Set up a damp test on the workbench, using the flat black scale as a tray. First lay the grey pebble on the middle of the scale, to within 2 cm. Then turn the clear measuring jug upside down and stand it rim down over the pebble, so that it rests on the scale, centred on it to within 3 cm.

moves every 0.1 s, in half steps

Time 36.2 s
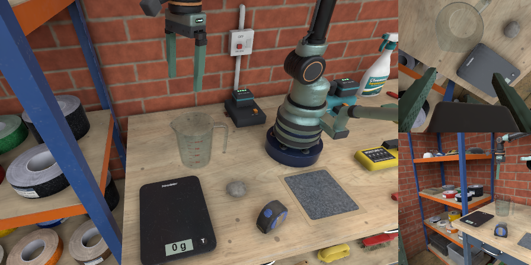C538 R489563372493600498567503426080

hold
R507508493500484500500
R518520480503462501500
R529532471503442501500
R535540466504428499500
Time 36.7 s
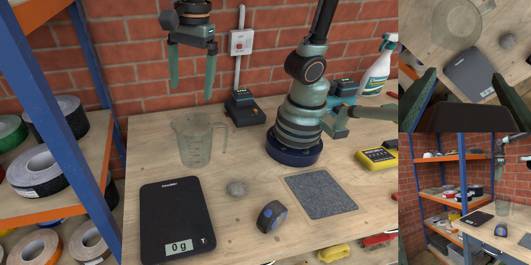C538 R494568367493600498587505452080

R540542466506420501500
R542544466506418501500
R544546468506416501500
R545550470506412501500
R543554471506412501500
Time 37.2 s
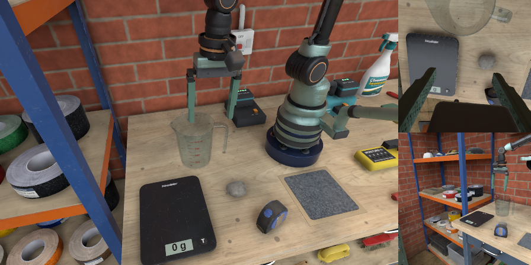C538 R505581358494600497595506530080

R542558474506412501497
R542560476504414502500
R540564480504416502500
R535568484504420502500
R530570484504424502500
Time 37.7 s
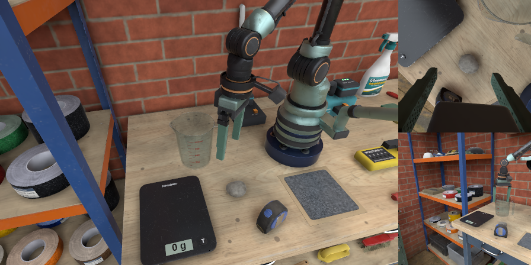C538 R516599353495600497545505589077

R527572486504426502500
R527578489504428502500
R523576491504434502500
R519570492503440501500
R511548495501458502500
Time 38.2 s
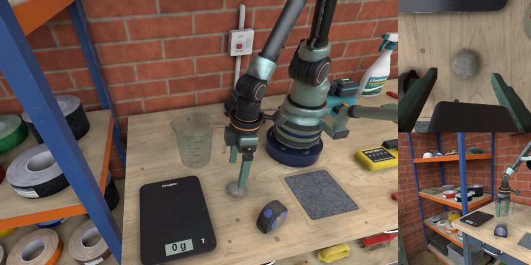C538 R522619351496600497485502599077

R506520498
hold
R500498500500500500500
hold
hold
R500520500500498500500
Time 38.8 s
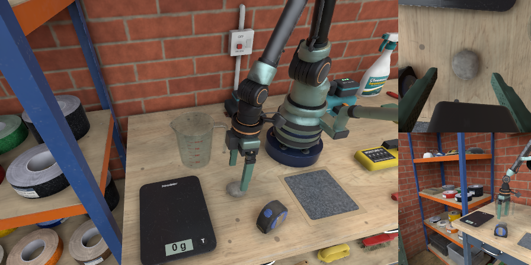C538 R522620351496600497481502598077

R502550499502496499500
R503562501502496499500
R503554501500496500500
R502536499
R500518500500498500500
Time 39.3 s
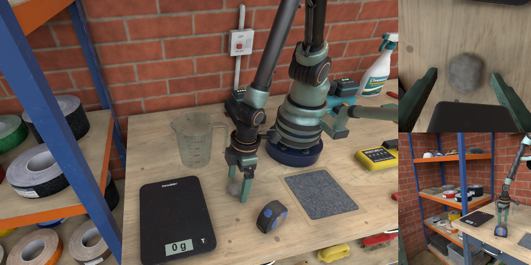C538 R523633351497600497478502597077

R500506500
hold
R500500500
R500500500500500500460
R500500500500500500460
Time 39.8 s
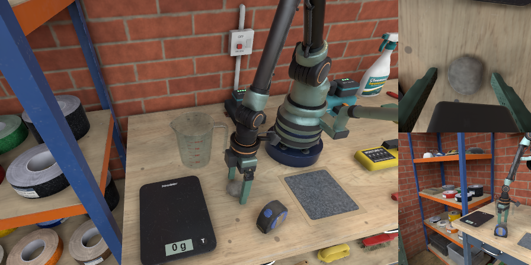C538 R523634351497600497477502597062

R500500500500500500460
R500500500500500500481
R500498500
R496484498
R489468495498500501500
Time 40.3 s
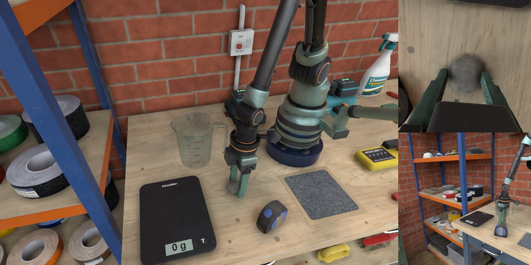C538 R522631350497600497477502597046

R478460489
R465460480498502504500
R448464470495502506500
R431470462495502506500
R415476456496502508500
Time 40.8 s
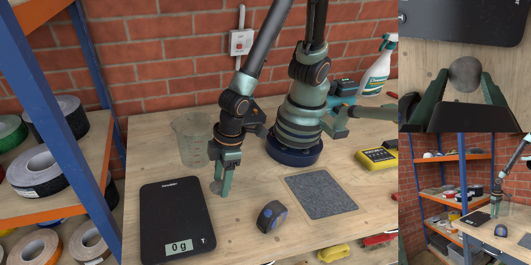C538 R508622343492600494479504598046

R405482456494502509500
R403486457492502510500
R406488462492502510500
R418490469494502509500
R434494477496502508500
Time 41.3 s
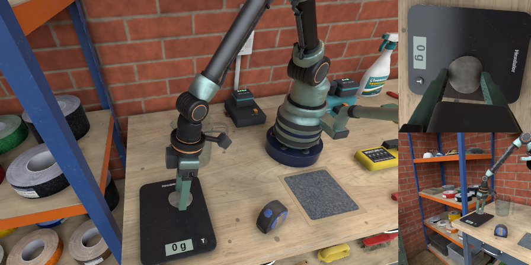C538 R484619333484598490480507598046

R462496487
hold
hold
R500504500
R497522499
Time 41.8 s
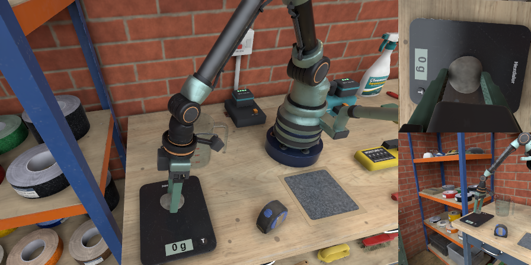C538 R481620332483598489480508598046

R492542498
R492546498498502501500
R494538499
R498520501
hold
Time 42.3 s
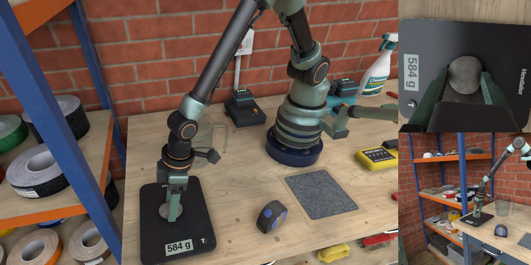C538 R479628331482598489481508598046

hold
R500500500500500500500
hold
hold
hold
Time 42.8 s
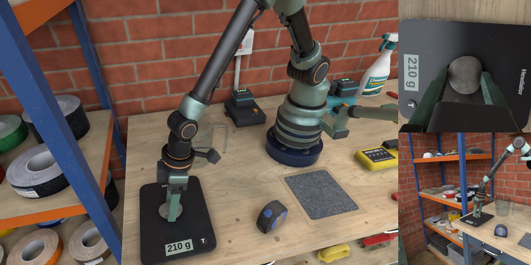C538 R479628331482598489481508598046

R500500500500500500526
hold
hold
hold
R500498500
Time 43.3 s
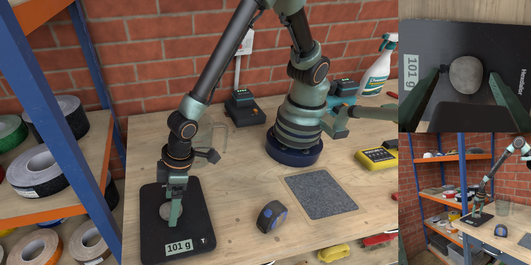C538 R479628331482598489481508598072

R502480503502500499500
R507456507502498499494
R512434518503496498500
R516420530505494497486
R522418543507492496500
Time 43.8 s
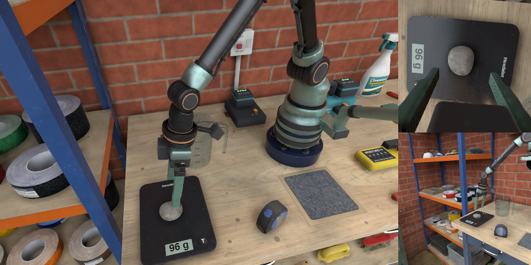C538 R482612336484598490478506597061

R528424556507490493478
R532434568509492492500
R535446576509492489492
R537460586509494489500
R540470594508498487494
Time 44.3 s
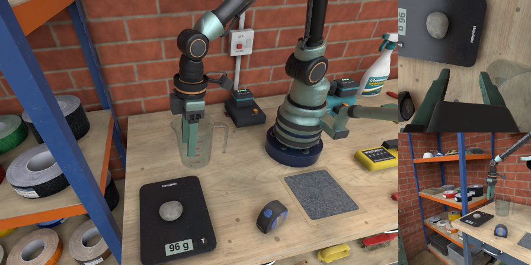C538 R492597356493600497471501596036

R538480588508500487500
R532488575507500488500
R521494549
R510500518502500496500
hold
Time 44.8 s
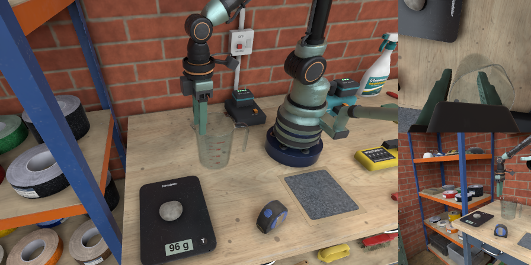C538 R498594369500600500471500596036

hold
hold
hold
R507500529500490500500
R515502558500478500500
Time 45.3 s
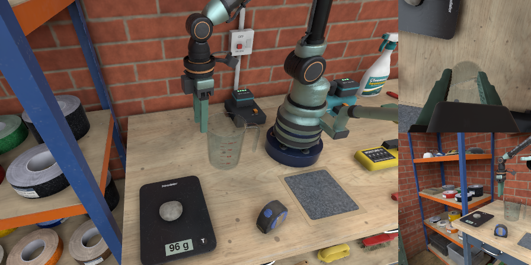C538 R499594373500600500466500594036

R525502572500470500500
R530504576500466500500
R533510570500468500500
R531518556500474500500
R520532537500482500500
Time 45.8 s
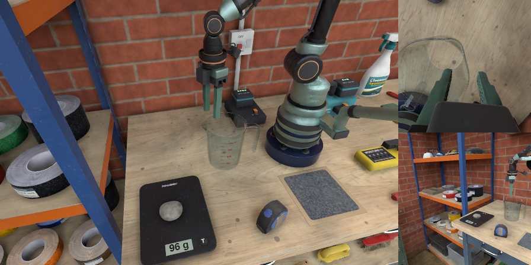C538 R507598391500600500442500582036

R511542519500490500500
R504544507
R501540502
R501524502500500500500
R501508502
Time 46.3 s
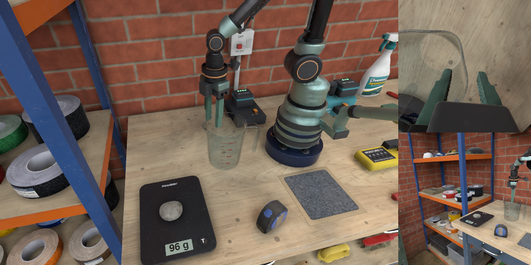C538 R508607392500600500440500580036

hold
hold
R499500498500500500464
hold
hold
hold
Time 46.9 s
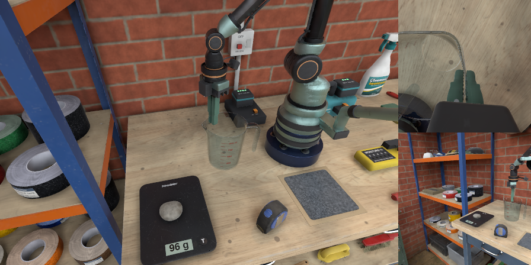C538 R508606392501600500440500580003

hold
R499504503
R498498504499502503500
R496490505499504503500
R487482506499514503500
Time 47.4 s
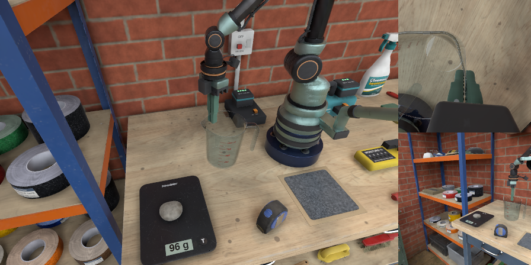C538 R508605393500600500442500582002

R480478506500526500500
R469480511500538500500
R458486516500552500500
R451490521500562500500
R450494522500566500500
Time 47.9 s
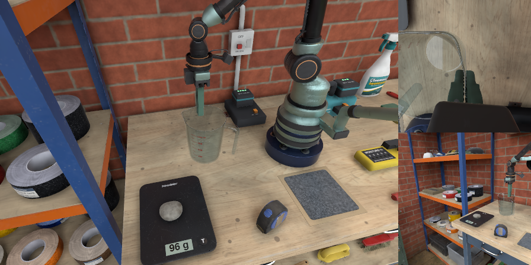C538 R497601397500600500485500599002

R450496522500564500500
R453498523500562500500
R454500524500562500500
R451500528500564500500
R453502530500562500500
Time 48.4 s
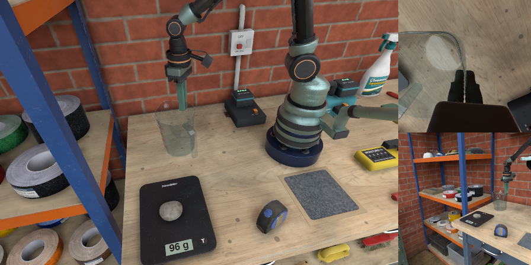C538 R484601404501600500544500590002

R456506528501558502500
R462510523501550502500
R472516519501538502500
R483520514500524500500
R492520506500512500500
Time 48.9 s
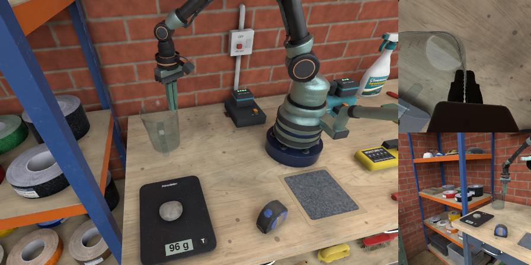C538 R476605410501600500573500568002

R497516502
R500510500501502502500
R500508500500502500500
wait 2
R500500500500500500500
hold
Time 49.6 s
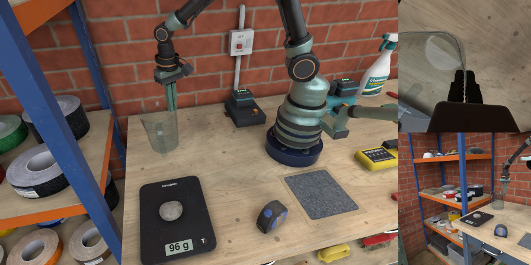C538 R476606410500600500574500567002

hold
hold
R500500500
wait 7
R500500500500500500532
hold
hold
hold
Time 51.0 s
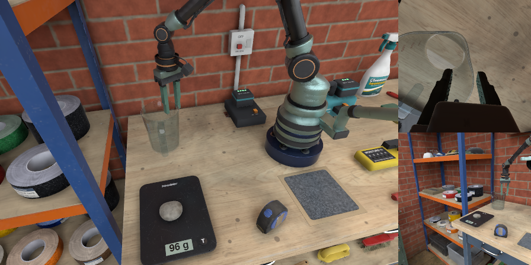C538 R476606410500600500574500567034

R500498500
R502478496500498500500
R503454491501492502500
R505446475501478509500
R508452456502464513497
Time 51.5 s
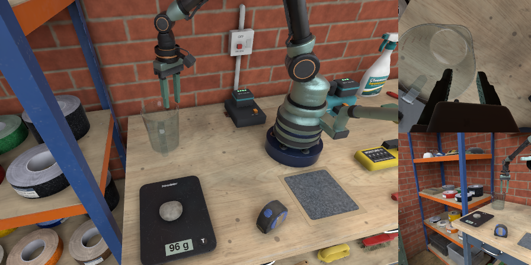C538 R476598407497600501568502573034

R514472435505446521500
R519494417506432527500
R524514414507430529500
R525528420509434530500
R521544435509444530500
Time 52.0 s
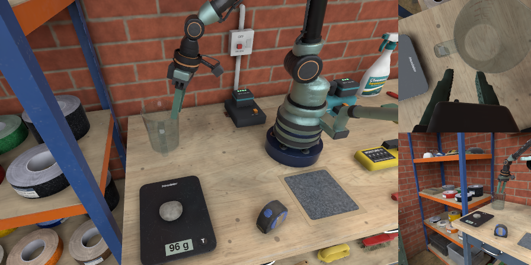C538 R481597387472596499515506599031

R512556451507454529500
R506562467507468524497
R502562482504480519500
R500540490502490513500
hold
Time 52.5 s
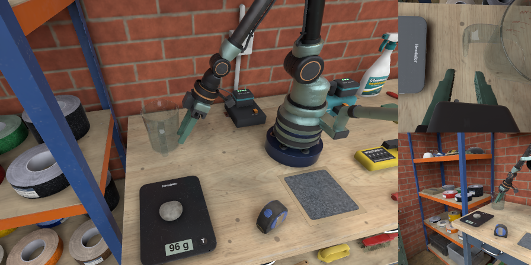C538 R483612380454588494486500599028

hold
hold
R500500500
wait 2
R482508498498500508500
R461516493496500519500
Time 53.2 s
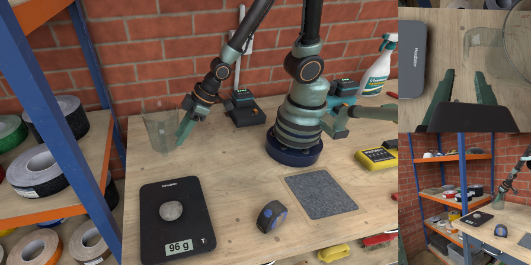C538 R480613380449586493486500599028

R450522490494500531500
R444522489494500538500
R449518489494498541500
R458512492494498538500
R475506495495500525500
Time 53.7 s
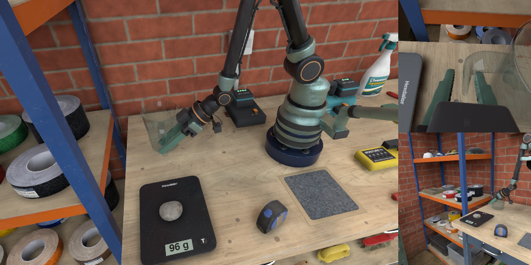C538 R468618377424564489486500599028

R489502498496500512472
R496500498499500506500
R500500500
hold
R502500496499500498500
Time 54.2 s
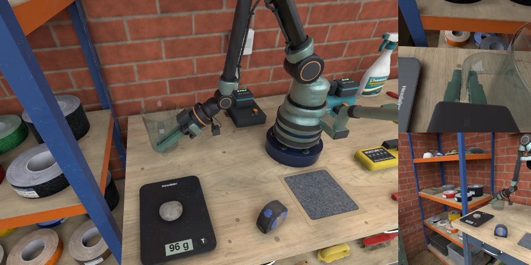C538 R467618378422561489486499599009

R499484496498500494500
R497468495499500488500
R496462498503500479500
R501464502506500469500
R507474503508498458500
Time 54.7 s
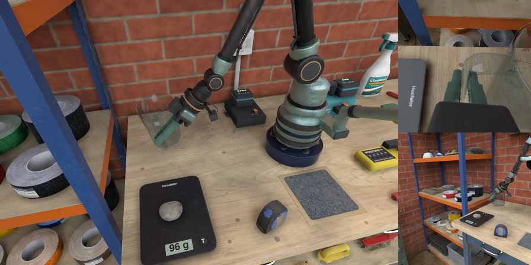C538 R466610377436576491486501599009

R509484503510498450500
R511494505509498443500
R511502505512500439500
R511506505511500437500
R512508504510500440500
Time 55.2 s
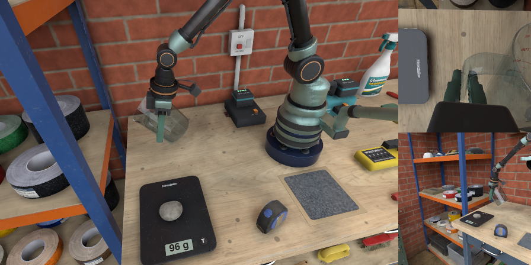C538 R469610377487599498486500599009

R511512505508498441500
R509518503508498441500
R508528502508500441500
R507536500509500443500
R507540500508500448500
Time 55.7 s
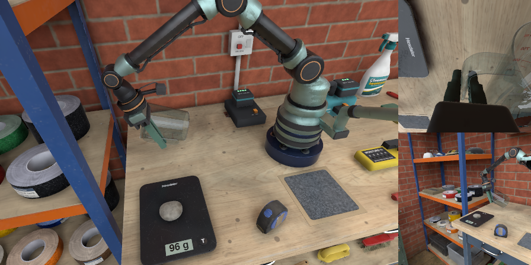C538 R471617378542591506486500599009

R506540498507500457500
R503526498505500475500
R502508496502500492500
hold
hold
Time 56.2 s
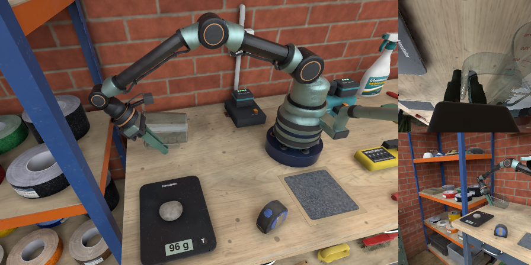C538 R472622378556583508486500599009

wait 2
R499500496503500501500
R500500493
hold
R501498497
hold
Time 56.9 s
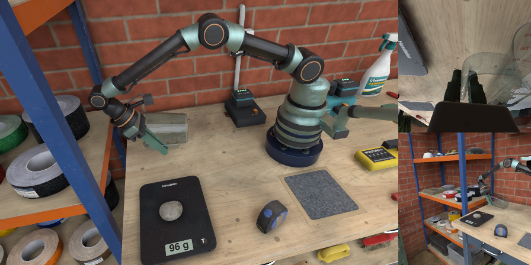C538 R472622378556583508486500599009

R501500497
R501508497
R501518497
R499526498
R498530497
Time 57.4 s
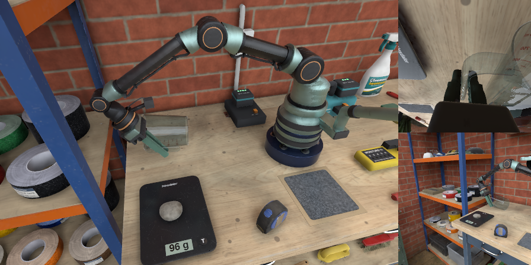C538 R472625378556583508486500599009

R498526497
R500522500
R498516508
R498512511497500499510
R498508516497500499506
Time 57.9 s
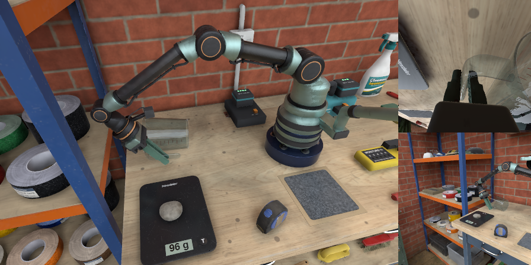C538 R472630375556582509486498599010

hold
hold
R497500509498500504500
R496500505495500518500
R498502504494500533500
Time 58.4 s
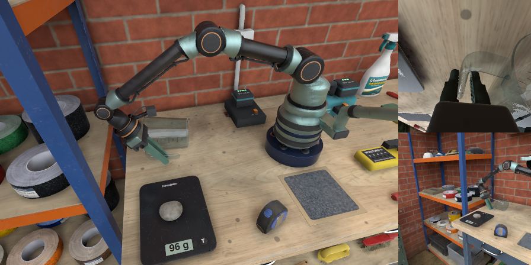C538 R472631377551586507486500599016

R499500503493500543500
R497500502493500551500
R497500502491500554500
R498502501492500559500
R497502499489502563500
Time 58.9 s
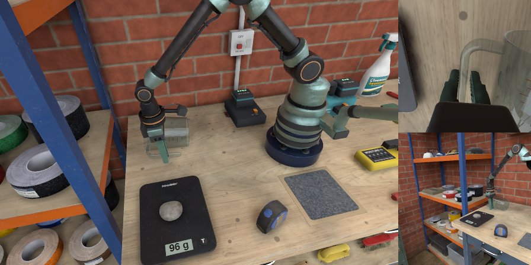C538 R471631378505600501486500599016

R497500499489500563500
R496500501491500562500
R496500501492500559500
R496498501491500557500
R494498499491500554500
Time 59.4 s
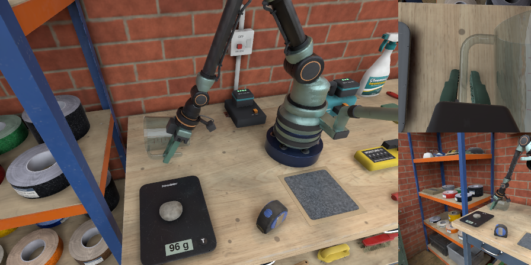C538 R470631378449586493487500599016

R494498499493500553500
R493496500492500552500
R496494501494500541500
R497494499496500522500
R497496499498500508500
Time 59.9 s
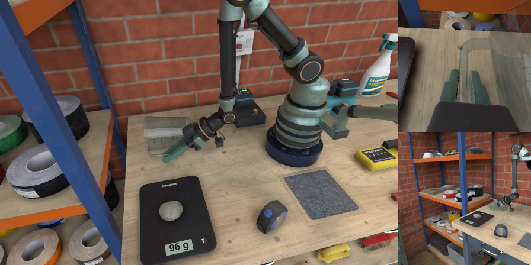C538 R470630378421560489487500599016

hold
hold
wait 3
R498502504
hold
R499500503500500500500
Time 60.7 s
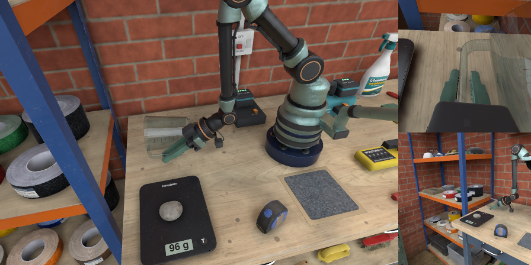C538 R469630378420559490487500599016

hold
hold
R500500500500500500484
hold
hold
hold
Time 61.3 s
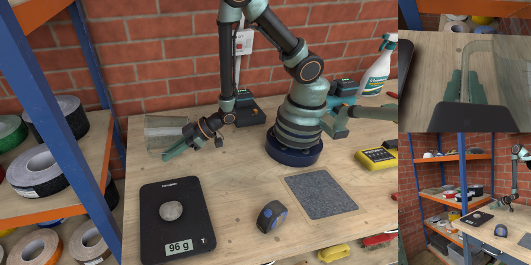C538 R469629379420559490487499599010

R502498499499502498497
R501480497496502498500
R497458495492504496500
R492438491488508489500
R493426490485512481495
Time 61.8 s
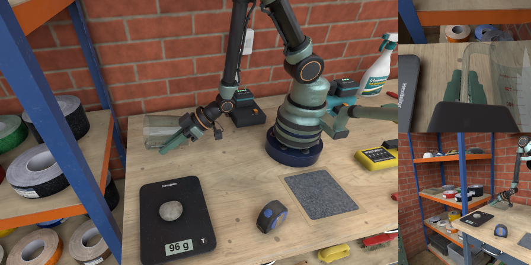C538 R468619377423563489492507599010

R497414488476520482500
R494406485467526486500
R495408482459532494500
R495412479453534498500
R496426476449538496500
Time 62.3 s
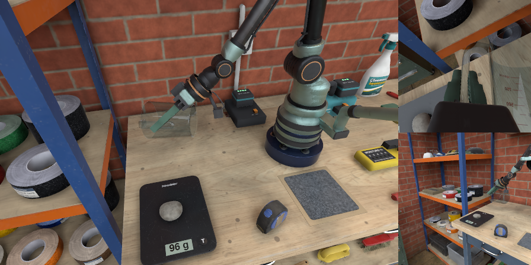C538 R467595373426565487522543588009

R498440475447540493500
R500454476443542488500
R504466473442546482500
R504478473442548479500
R504484473442548479500
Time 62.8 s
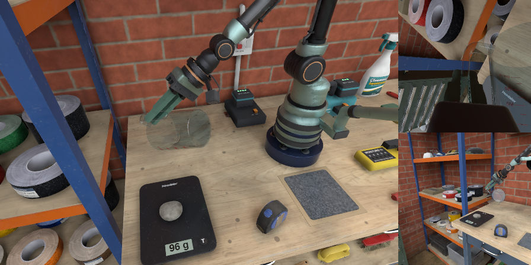C538 R467586366429568482559572537009

R503490472444550478500
R503494472444550478500
R503502472445550477500
R503510472447552476500
R500522471447552476500
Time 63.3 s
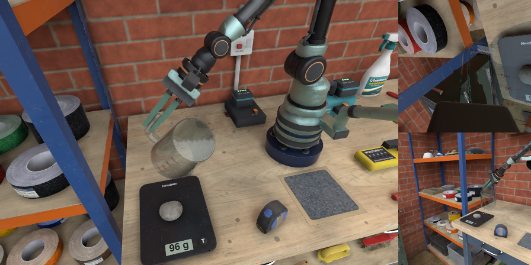C538 R467586358434572479574558467009

R501538470449552474500
R503556469449554474500
R502568467449554474500
R501572470454550475500
R503566476464542479500
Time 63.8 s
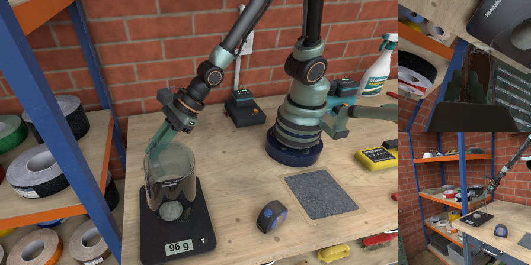C538 R467603351439576477552516416009

R505542482479524487500
R503514491492508496500
hold
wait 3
R502498496
R504498495497500499500
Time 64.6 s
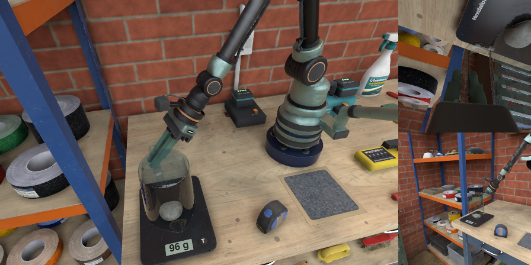C538 R467607350440577476547509412009

hold
hold
R501500497
R501502497
R504518499
R508536502498500501500
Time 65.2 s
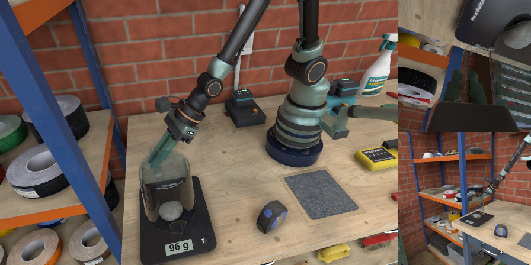C538 R468608350440577476547509412009

R507540503
R506532501
R504520499
R503508498
hold
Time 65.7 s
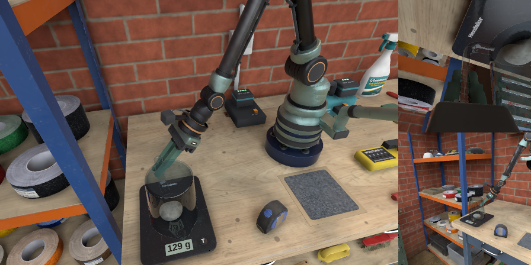C538 R469615350440576476546509412009

hold
R500504500
R499506498500500500517
R498506501
R499504506
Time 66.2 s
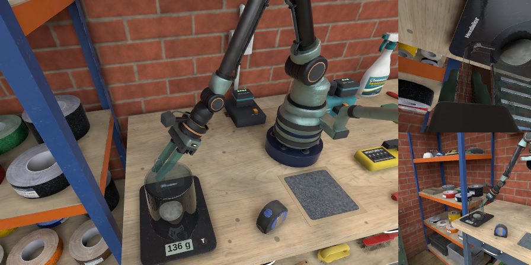C538 R469616350440576476546508412026

hold
R501496504
R499474503
R498450504500500500508
R497434509502502499500
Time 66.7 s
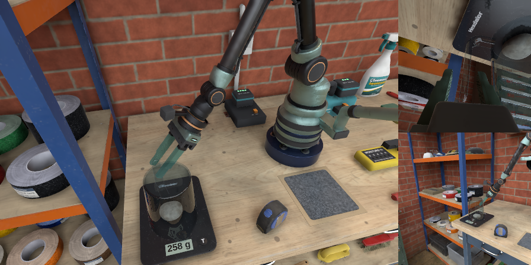C538 R469611350440576476546509412034

R496426512501504497513
R492424517501506494500
R491428523503506493513
R491438526503506493500
R491450526503506493500
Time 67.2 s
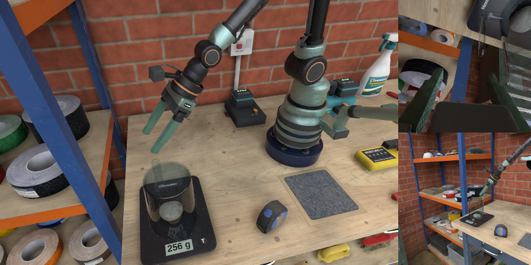C538 R467592356443579480542508410060

R494472516
R497492507
hold
hold
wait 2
R498500501
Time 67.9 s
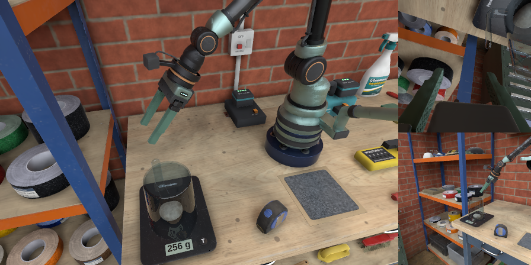C538 R466588358444580482541508409060

R497502502
R498502501500500500500
hold
hold
hold
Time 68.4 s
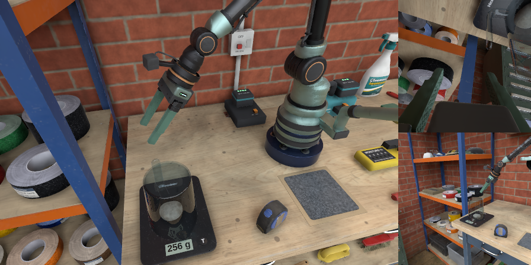C538 R466588358443581482541508409060

hold
hold
hold
hold
hold
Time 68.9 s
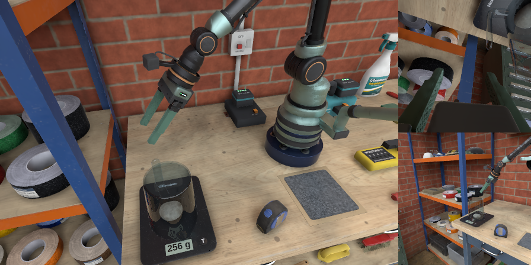C538 R466588358443580482541508409060

done
